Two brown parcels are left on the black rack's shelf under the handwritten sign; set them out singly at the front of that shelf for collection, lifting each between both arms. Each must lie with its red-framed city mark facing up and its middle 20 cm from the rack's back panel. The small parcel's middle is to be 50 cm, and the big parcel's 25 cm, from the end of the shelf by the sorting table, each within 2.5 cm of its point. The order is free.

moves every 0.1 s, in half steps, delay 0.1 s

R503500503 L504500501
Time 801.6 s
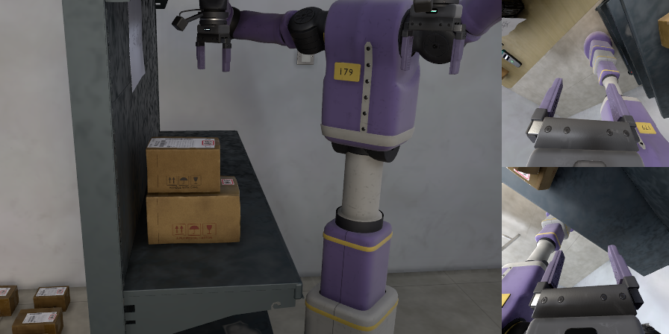C517 R477530550501600500421500561068e485503601 L571518454500600500421500562068e623472475

R503502503 L504502501
R503512503e497518495 L503512503e496510501
R501524502e496534493 L503524503e496522501
R501536502e495542495 L502534500e494532501
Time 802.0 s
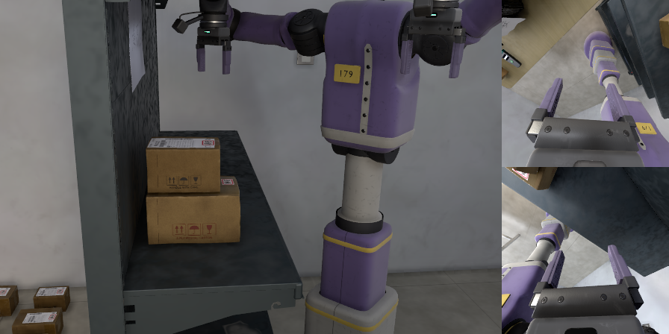C517 R477533550501600501421500561068e485506601 L571521454500600500421500562068e623475475

R504546501e500540500 L502544500e494538499
R504550501e501536502 L502552500e497542497
R503544503e500538500 L504546501e497540497
R503540503e499540498 L503538503e496538499
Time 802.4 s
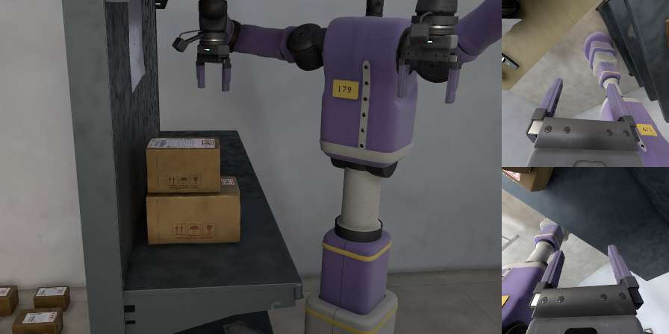C517 R477542550501600501421500561068e486512602 L570531454500600500421500562068e623482475

R503538503e499542498 L503538503e496538499
R503540503e499542498 L504540501e497540497
R503540503e499540498 L502540500e497540497
R501540502e499540498 L501540502e497540497
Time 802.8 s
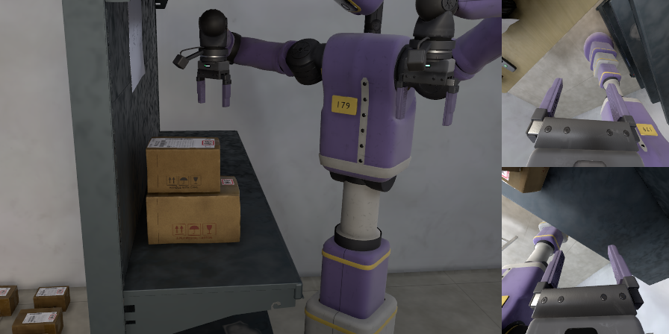C517 R477551550501600500421500561068e486520602 L571540454500600500421500562068e623491475

R501538502e499540498 L503538503e496538499
R503538503e499540498 L504540501e496538499
R503540505e498540500 L504540501e497540497
R503538503e499540498 L504536501e497540497
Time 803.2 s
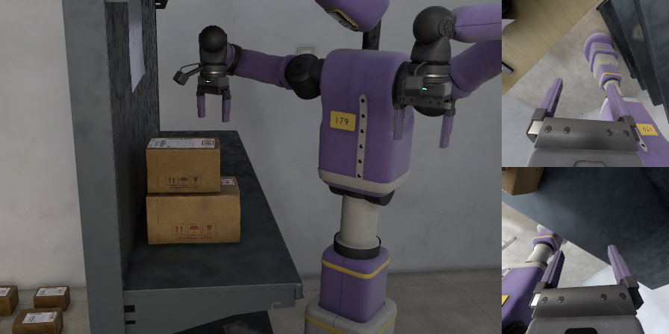C517 R477560550501600501421500562068e486527603 L571549454500600500421500562068e623500475

R503538503e499540498 L501538502e497540497
R503536503e499540498 L501536502e496538499
R503528503e495546495 L504528501e496536501
R503518503e493536494 L504516501e496526501
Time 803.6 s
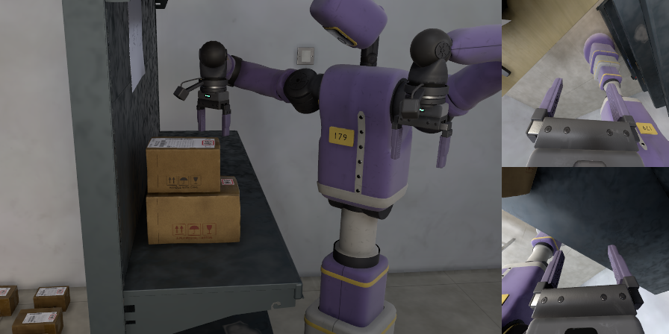C517 R477569550501600501421500562068e487535603 L570557454500600500421500562068e623509475

Re495516495
hold
hold
hold
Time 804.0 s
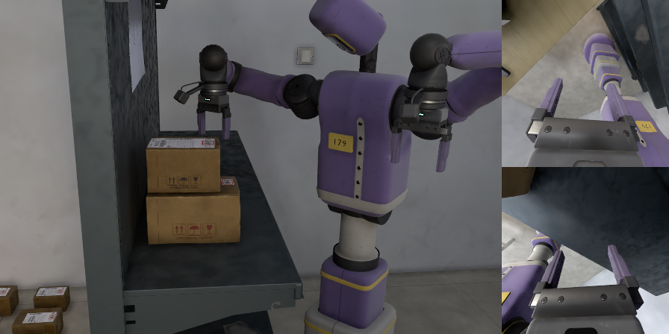C517 R477570550501600500421500561068e486539602 L571558454500600500421500562068e623512475

hold
E499496
E496478
E492454
E490437
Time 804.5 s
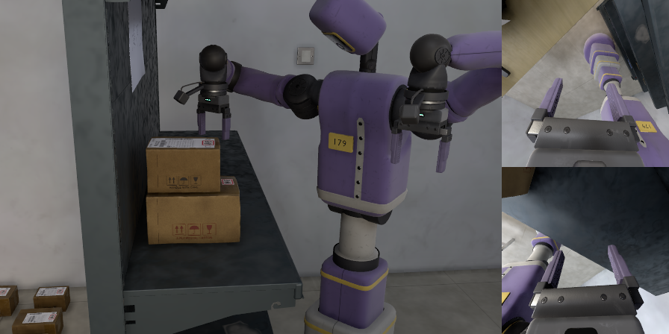C517 R477570550501600500421500561068e486539602 L571559454500600500421500562068e623512475

E490440
hold
hold
hold
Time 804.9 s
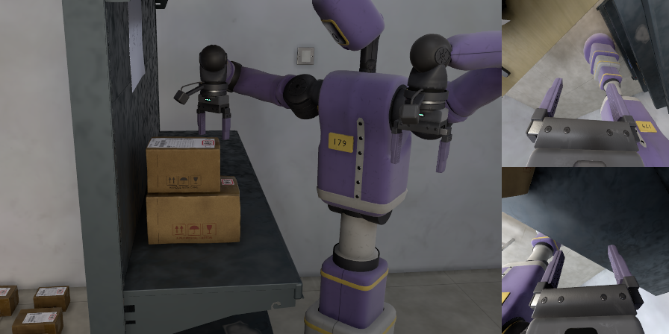C517 R477570550501600500421500561068e486539602 L571559454500600500421500562068e623512475

hold
hold
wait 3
Le493490507
Le492480513
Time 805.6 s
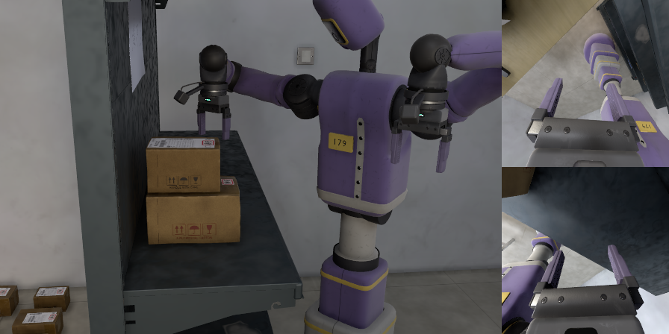C517 R477570550501600501421500561068e486539602 L571559454500600500421500562068e623512475

R502500502500502500460 L507504505499500504460e504488513
R500498498498504500460 L520514514498500512460e535514510
R499496492494508499460 L531526522498498522460e566546508
R499496486492512497460 L537534529499498530460
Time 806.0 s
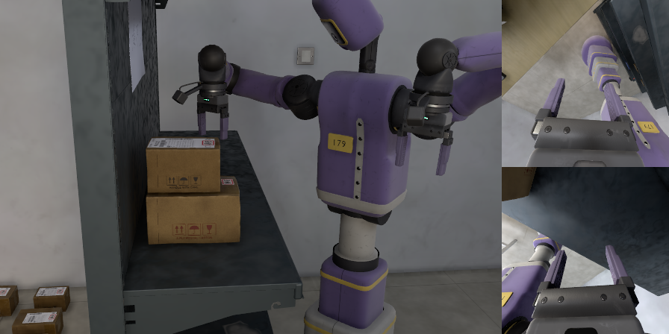C517 R476570549501600499423501563054e486540602 L573561456494600499421496561054e626511478

R497496483492514497460 L535536533499498530460
R495496485494512497468 L515530527500500524468e550608495
R494498487494510497500 L502524523500502520500e526544513
R494498489494510499500 L502520521501502516500e527486540
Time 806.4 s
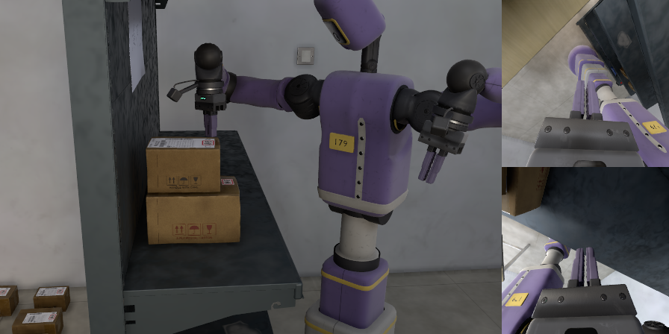C517 R475569545504600494429507570000e482546598 L577568462472596498424479561000e642533479

R492496486492514497500e491514484 L494518523500500520500e522488535
R490492476487522494500e488516477 L466518528503500527500e509514506
R488492467487526494500e488514475 L442516526507502528500e489538472
R488492467489522496500e489508480 L428508517509502520500
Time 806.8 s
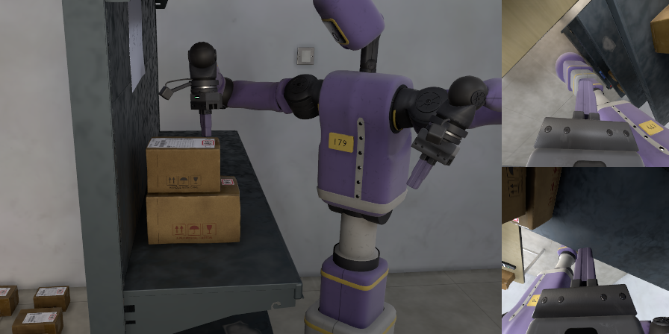C517 R473568540506599486440515578000e481549594 L572572467456590499429465561000e647532485

R491492472489518496500e494504487 L421500510507500516500e425634411
R492494476489518496500e496500491 L412494504508500514500e391626419
R491494480491518496500e497500495 L401490506508502510500
R491492482491518496500e496498491 L397488507507502507500
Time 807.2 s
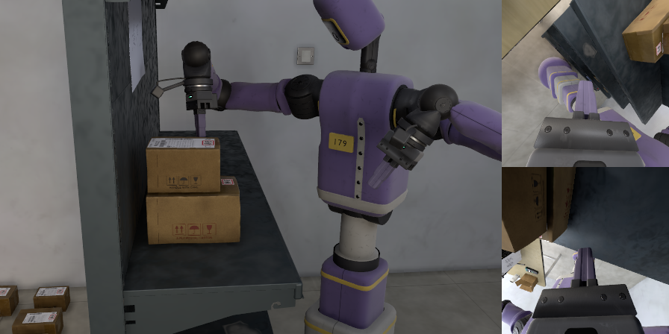C517 R470567533507597477453523585000e479550590 L553572468446584505434454559000e632556468

R491492482491516496500e496500491 L397486505507502505500
R493494482491516496500 L400486504507502505500
R493494480491514496500 L400486502509502506500
R495494481491514496500 L400486502509502506500
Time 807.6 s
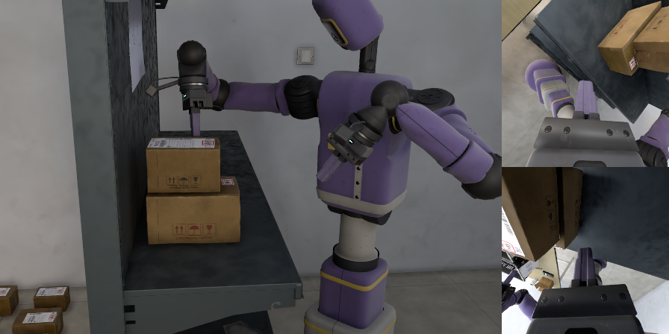C517 R468565529507595470465530589000e478550589 L529569469443581512437448558000e604564460

R495494483492514497500 L400486500509502508500
R495494483492514497500 L402486500508502510500
R497494483492514497500 L402488500508502510500
R497494483492514497500 L402488500508502510500
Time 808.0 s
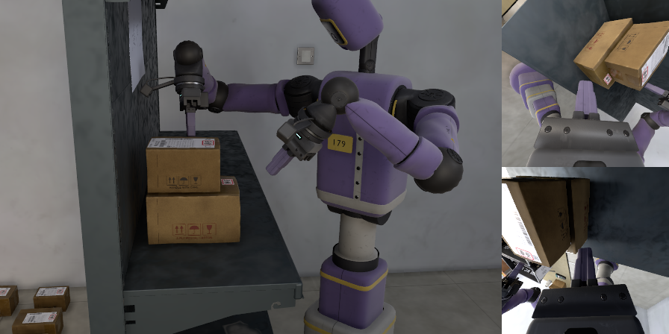C517 R466564525506593464476537590000e478551587 L506566469440578519441441555000e583561461

R495494483491512496500 L400490502508502510500
R495494483491512496500 L400492504508502512500
R495494483492514497500 L402492504510500514500
R497494485494512497500 L418494503510500514500
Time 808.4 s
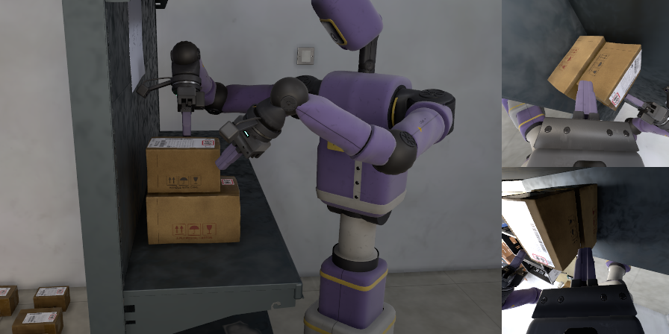C517 R464563521505590458486543589000e477551585 L482564470436572526447434553000e565555468

R500494488494508497500 L438496503506500513500
R503496492496506499500 L467498500
L494498499501498504500
R504498501
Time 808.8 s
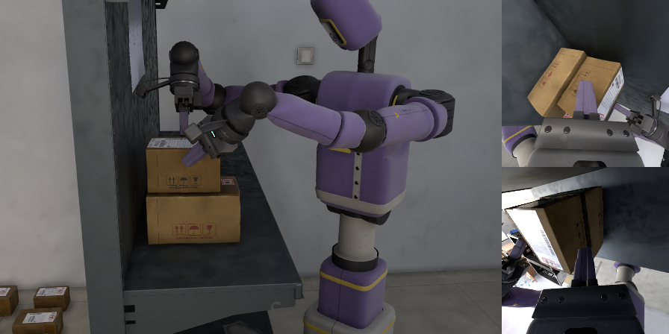C517 R463563518504589455493545589000e477552583 L469564471432567529451429551000e553548477

hold
hold
hold
hold
R508498503
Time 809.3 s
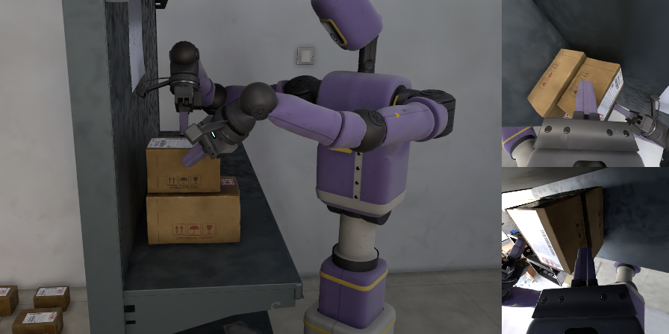C517 R463563518504589455493546589000e477552583 L469564470431567529452428550000e553548478

L510500502
hold
hold
R504498501
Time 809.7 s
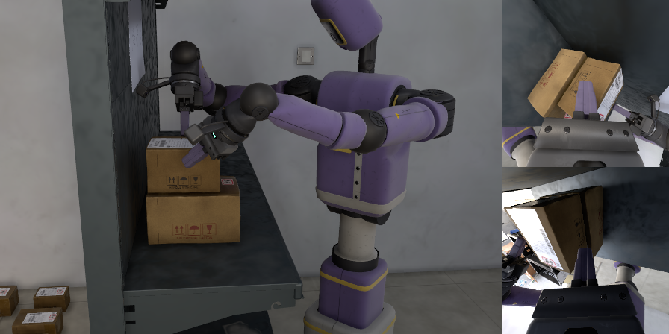C517 R463563518504589455493546589000e477552584 L470564470431567529452428550000e553548477

hold
R505504495 L504502509
R509514483 L496510522
R511522474 L492516531
R509522471 L494516533
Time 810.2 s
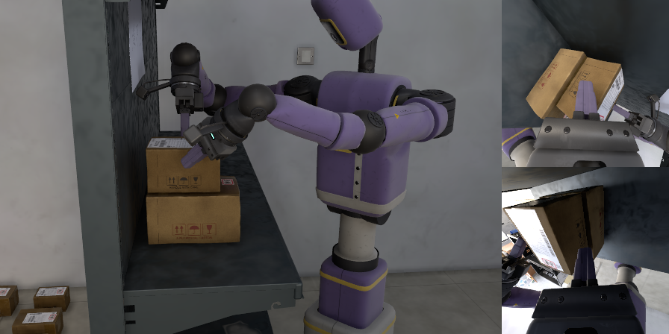C517 R463564517504589455493545589000e476553583 L468565472431567528451428550000e552549478

R509514473 L497510530
R508506479 L502506525
R507502485 L504500521
R506500487 L502498521
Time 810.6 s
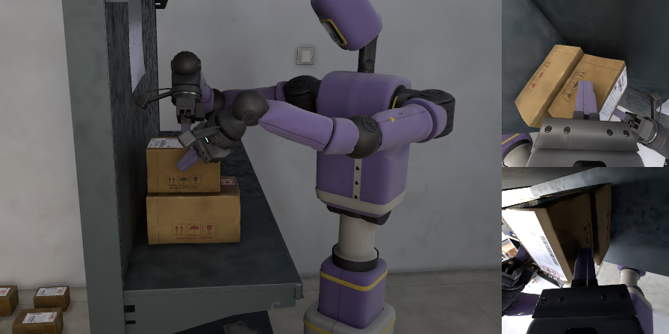C517 R465568510504589455493545589000e476555578 L466568478431567528451428550000e552552479

R508498487 L502496521
R508492489 L503490519
R506484491 L505482519
R506476491 L507474520
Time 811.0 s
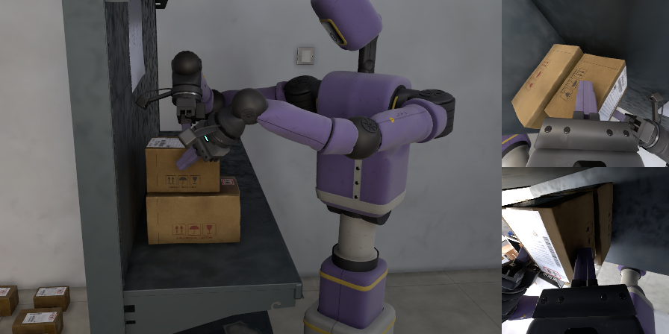C517 R465567510504590456493544590000e475555576 L465567479431567527450429550000e551551480

R506474491 L507472520
R506478489 L507474520
R506484489 L505480517
L505490519
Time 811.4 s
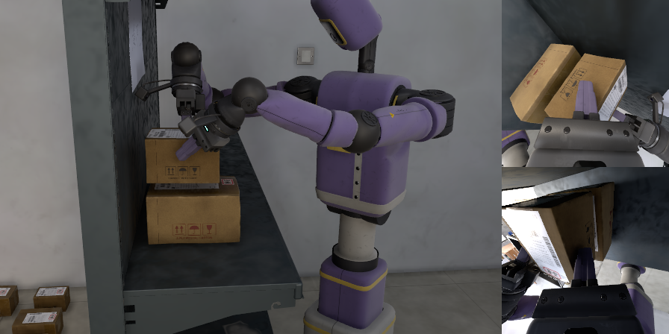C517 R465563510504590456493544590000e475553574 L465563479431567526450429550000e551548480

R506496491
hold
hold
R508492501 L513490531
R510486514496498499500 L518484546
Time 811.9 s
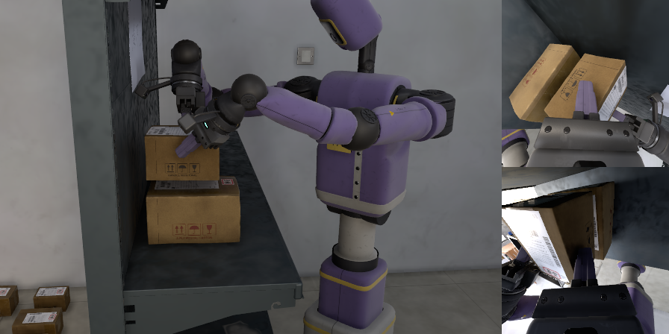C517 R465562510504590456493544590000e475553575 L465562479431567526450429550000e551548479

R515478531498498500500e503484527 L519478562
R518472546 L520472577506506501500
R521472561498498500500 L522470591508506501500e492510511
R524476569500498500500 L522474600e489514516
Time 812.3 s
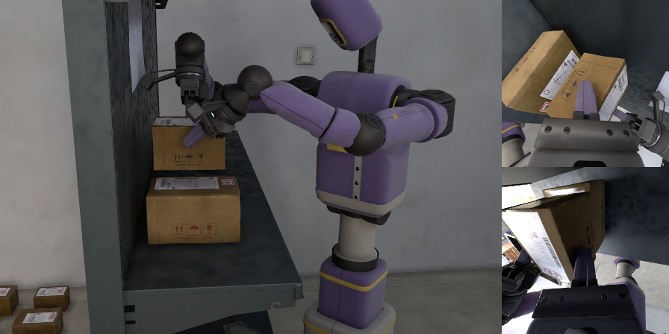C517 R466557519504590457492543590000e476549582 L468558488431567526450429550000e553550478

R523486573500498500500 L524484604506508501500
R523498575500498500500 L526494604508508501500
R525508576500498500500 L526506604508508501500
R525516574500498500500e578450584 L526516604
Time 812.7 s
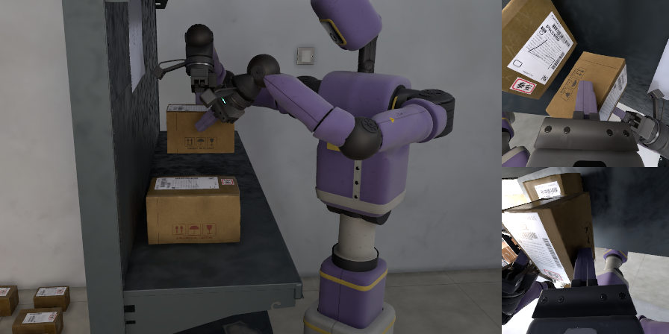C517 R470555537504592460491540591000e484543600 L472555507431566528451428549000e552552479

R523524573500498500500e579468567 L526522602506508501500
R523530571500498502500e577484555 L524530600508508501500
R522538567500500500500 L521538595508508501500
R521544563500500500500 L522544591
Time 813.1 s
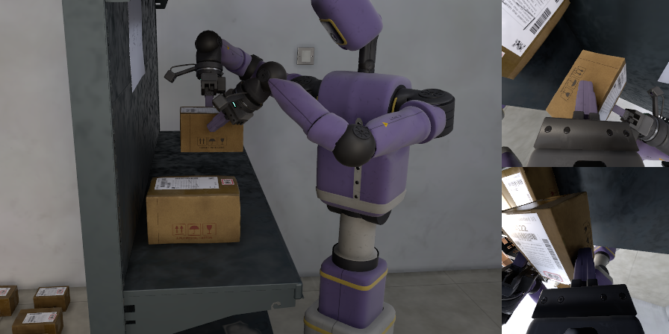C517 R474560556504593463490537592000e503535617 L477560525431565531452426548000e550557483

R520552557500498500500 L521552585506508501500
R519560550500498500500 L520560579508508501500
R517568542500498500500 L518568570e500550535
R514572533500498500500 L517570562506506501500e504552533
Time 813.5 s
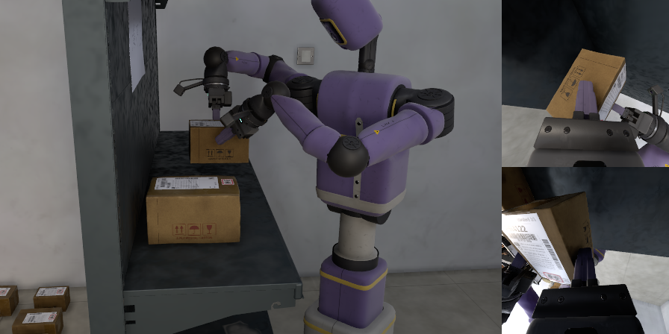C517 R478572571504594465489535593000e518536624 L480572541431565533453425547000e549565488

R512568521 L513566549506506501500
R511560508498498500500 L508560536
R509548498 L506548523
R506536491 L505536517
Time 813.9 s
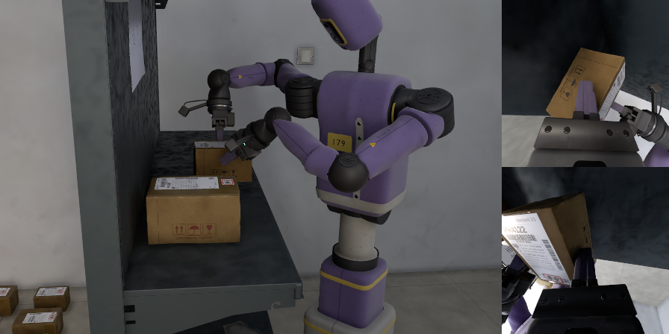C517 R479589579504595468488532594000e524539626 L482589549432564535453425546000e551575492

R506524489 L505524517
R506514489 L503516517
R506506487
R506506489 L503502517
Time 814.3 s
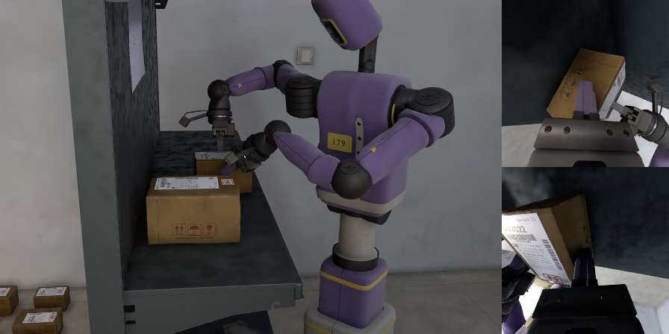C517 R479593579504595468488532594000e523539626 L482594548431564535453424546000e553577492

hold
hold
R504502501 L503498505
R502494511 L504496491
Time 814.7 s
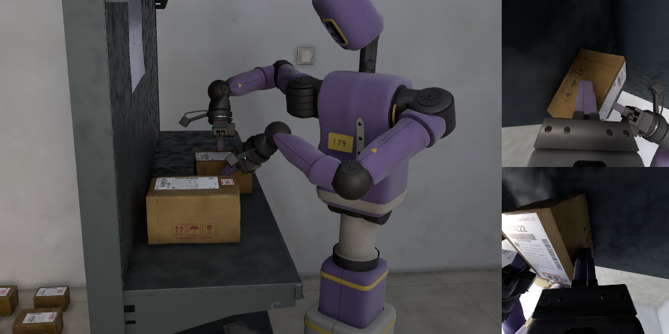C517 R479593579504594467488533594000e523540626 L482594548431564535453424546000e553577493

R496474511 L507480471
R489454504 L513464450
R486448489498500500500 L515454432
R482450478496502499500 L511450419498498500500
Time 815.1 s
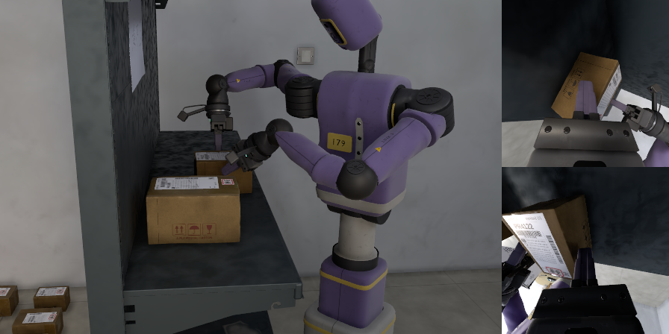C517 R477588581504594466488534593000e524539626 L484590543432563537454424546000e555575487

R482460466 L508454414
R484470456496500499500 L504458413496498499500
R486480445494500501500 L503462409
R487490437 L501468407496496501500e526480468
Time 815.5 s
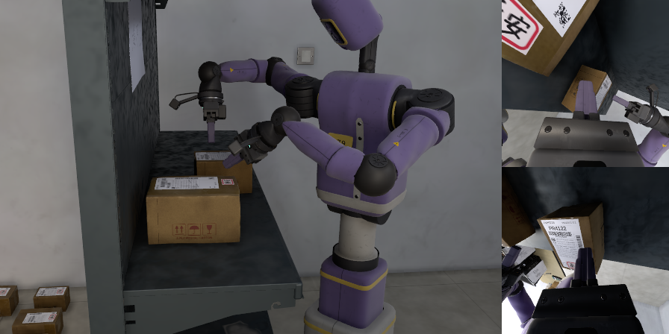C517 R473580573505593464489536593000e516537624 L485580524432564535454425547000e560569476

R488496431496500501500 L499474406e523484476
R487502426494500499500e438514472 L497480404496498499500e518482479
R488508421494502499500 L495486404496496499500
R489510417494502501500 L495496404
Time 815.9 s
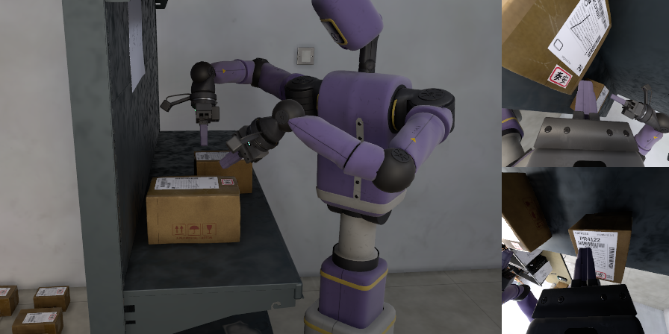C517 R469579558505592461489539591000e504538619 L485574503431565533453426548000e566564469

R488514412494500501500 L495508406496498499500
R486518408494500501500 L493520407496496499500
R486520408 L491536415496496501500
R488518412494502501500 L493550426496496501500
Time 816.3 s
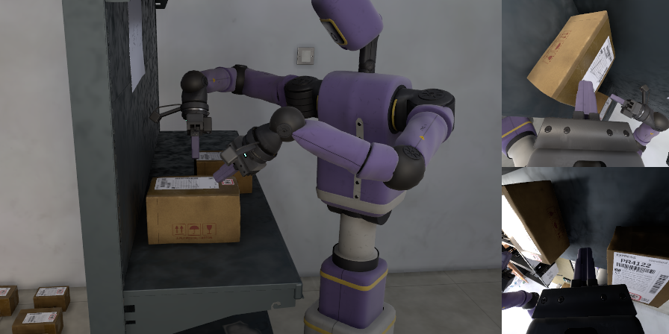C517 R466583538505591458490542590000e490542608 L483576481431566530451427548000e569562467

R491514429 L496552446496496499500
R495510452496500501500 L498546469
R498506477 L500526488
R501500494
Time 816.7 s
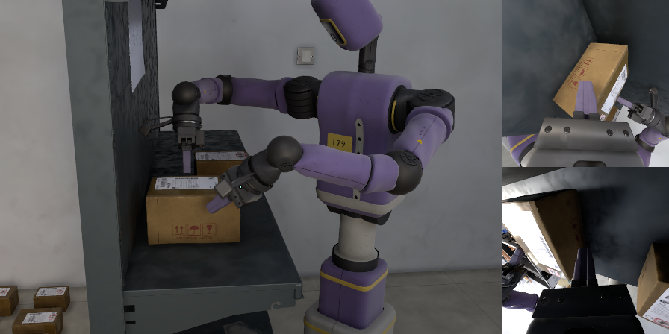C517 R463586522505589455490545589000e482548596 L480587468430566527451428548000e568565468

hold
R504498501
hold
hold
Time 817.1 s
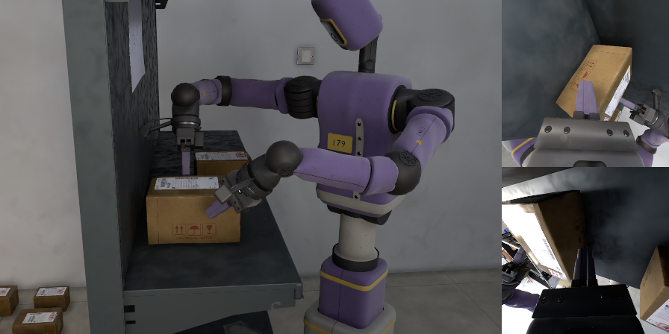C517 R463587522505589455490545589000e481548596 L480588468430566527450428549000e568565468

L506498503
L508496503
hold
hold
hold
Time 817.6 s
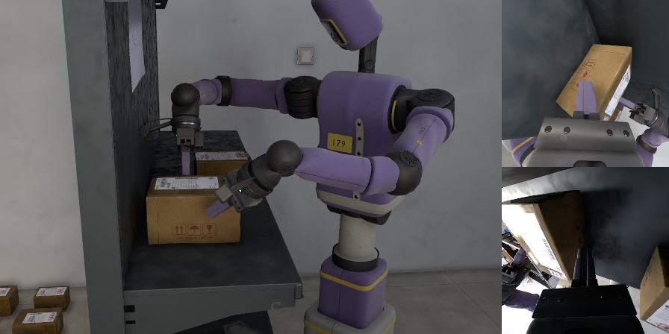C517 R463587522505589455490545589000e481548596 L481588468430566527450428549000e568565468

R505510487 L495506513
R507520473 L485514526
R508520469 L484516530
R507516471 L489512528
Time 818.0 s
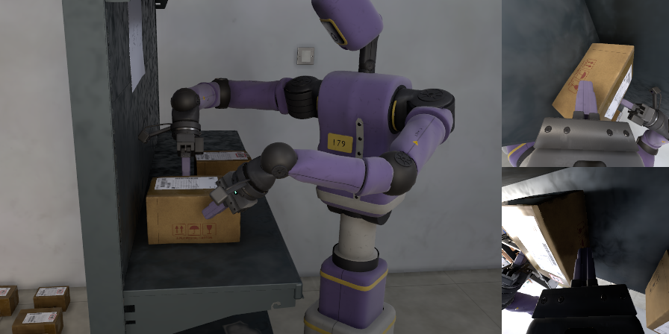C517 R463590518505589455490545589000e480549593 L478590471430566527450428549000e567566470

R508510477 L495506526
R507502483 L500502520
R506498487 L500498520
R508498487 L498498522
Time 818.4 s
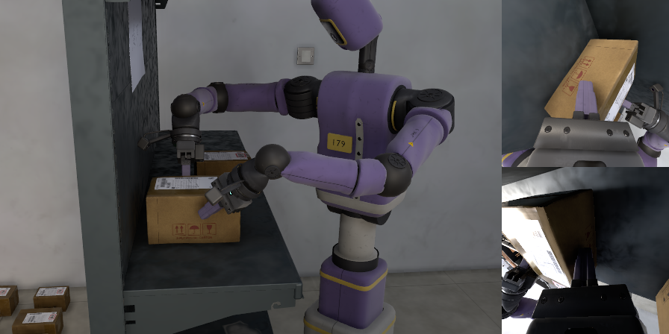C517 R464592513505589455490545589000e478551589 L476592476430567526450428548000e565567471

R508494487 L496494520
R508488489 L497488518
R508480489 L499480518
R510476490 L501476518
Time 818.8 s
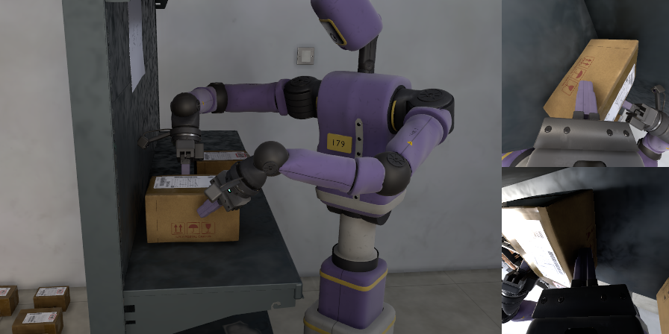C517 R464591513504590457491544590000e478551588 L475591476430567525449429549000e565567471

R512478488 L503478519
R510482488 L501482516
R510488488 L499488516
hold
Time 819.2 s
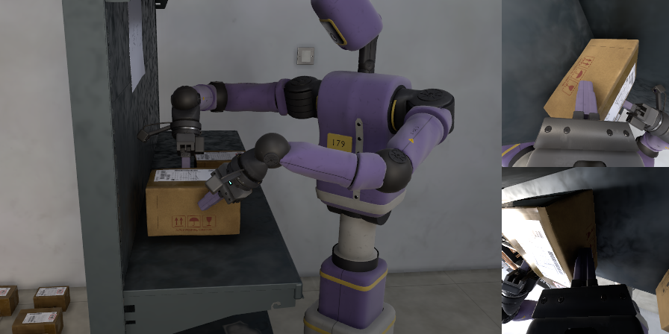C517 R464587513504590457491543590000e478551587 L476587476430567525449429549000e565565470

L499494518
hold
R510494490 L501494518
R516484493 L508486522
R525472495 L516474523506506503500
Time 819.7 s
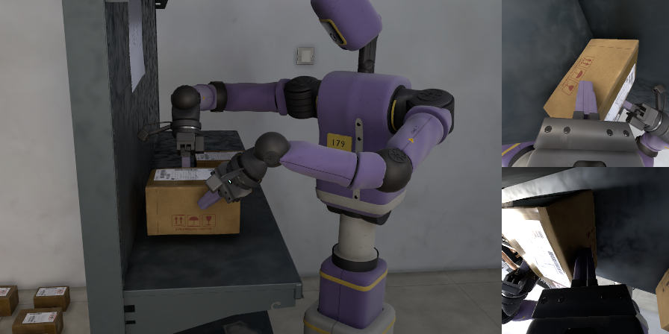C517 R464586513504590457491543590000e478550588 L476586477430567525449429549000e565565470

R537460499 L527460527508508503500
R548456503 L539454532509508504500
R562478507 L552476536510508502500
R571506511494496499500 L560506538510510502500
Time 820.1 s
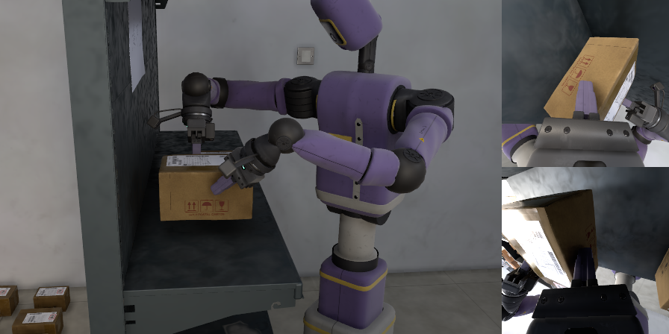C517 R471579516504590457490544590000e479548590 L484579479431566529451427548000e570564467

R561530509 L550530536509510504500
R544542504 L533544529509508504500
R527540497 L516542523508506501500
R518534493 L507534518
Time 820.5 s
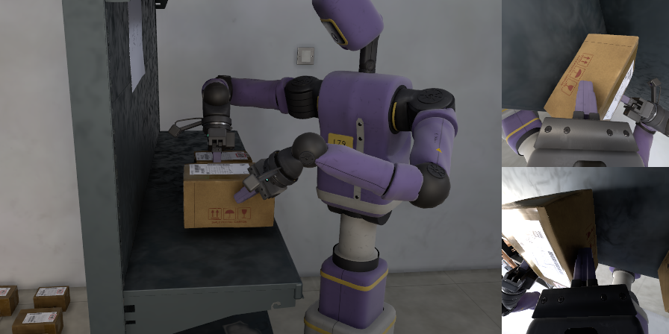C517 R481587519504590456490544589000e481548596 L494587483431564534453425547000e580570465

R512524492 L503524517504504501500
R510514492 L501516516
R507502493 L502504511
R506498499 L503498505
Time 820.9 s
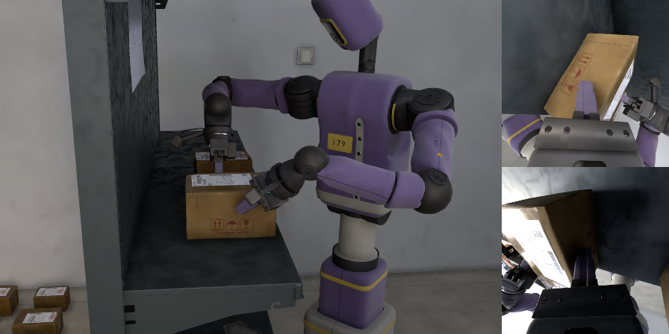C517 R482592519504590456490544589000e482548596 L494592483432564535453425546000e582573465

R503498515498498500500 L505498485
R502498533 L506498469
R501498527 L507498475
hold
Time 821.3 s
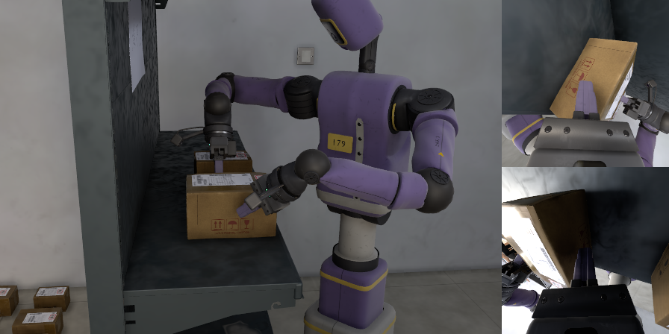C517 R482592524505589455489545589000e484546600 L495592479432563537454424546000e583573465

hold
hold
hold
R504486523500500500540 L517488483500500500540
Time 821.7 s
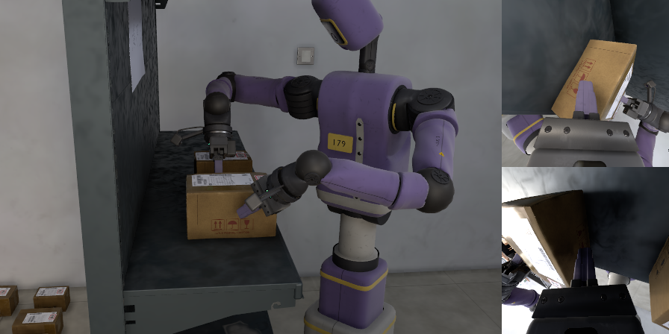C517 R482592524505589455489545589000e485546601 L495592478432563537454424546000e583572465

R504470543500500500540 L533476463500500500540
R515450550500500500540e534484539 L554464463500500502540
R525434549500500500540 L569456466500500500540
R535426541500500500537 L578450474500500500540
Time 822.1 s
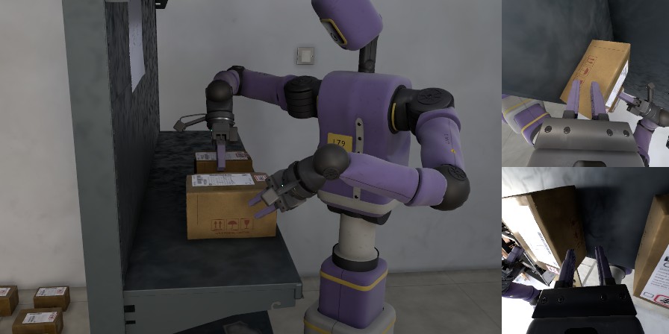C517 R484582534505589455489546588045e493542611 L506585471432563537454424546031e592569462

R539424534 L579450482500500500537
R534434527 L568458486
R527450519 L551468489
R516472511 L527482495
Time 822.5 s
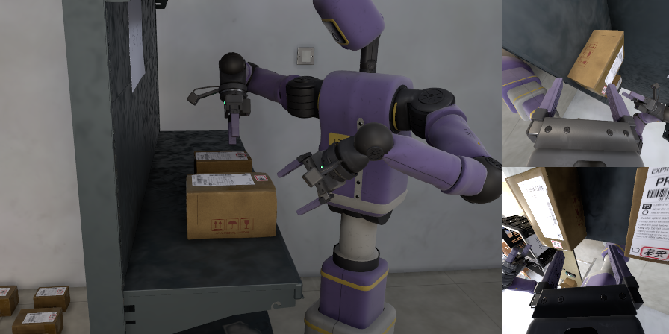C517 R490568540505589455489546588068e498541614 L519576467431563536454424546068e602566460

hold
hold
hold
hold
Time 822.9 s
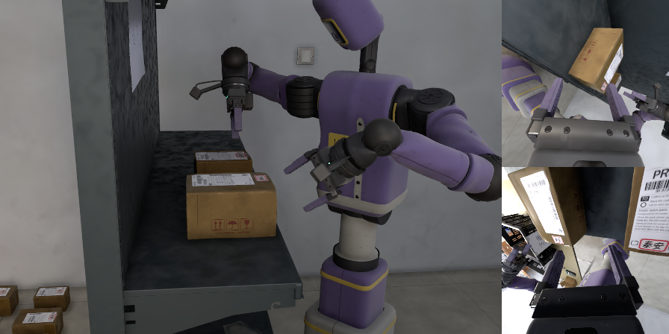C517 R491567540505589455489545589068e498541615 L521575467432563537454424546068e605564460

hold
hold
hold
hold
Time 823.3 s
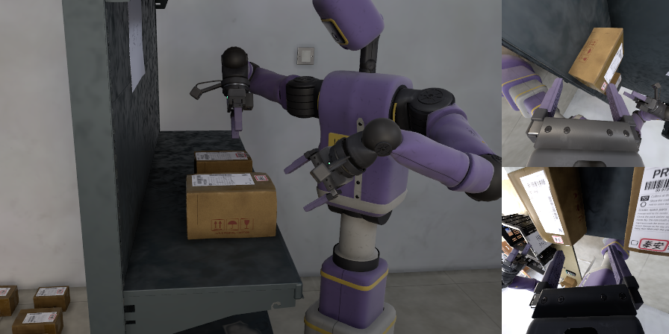C517 R491566541505589455489545588068e498541615 L521575467432563537454424546068e605564460

hold
hold
hold
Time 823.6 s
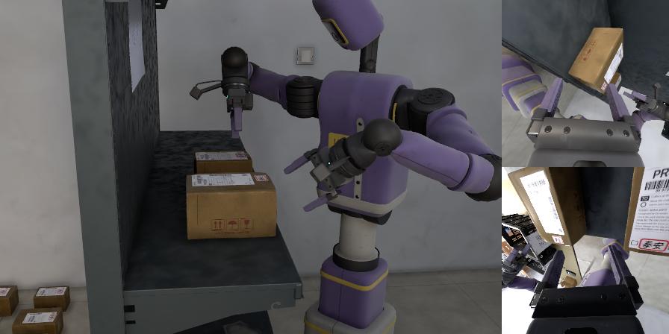C517 R491566540505589455489545588068e498541615 L521575467432563537454424546068e605564460

hold
hold
hold
hold
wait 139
done
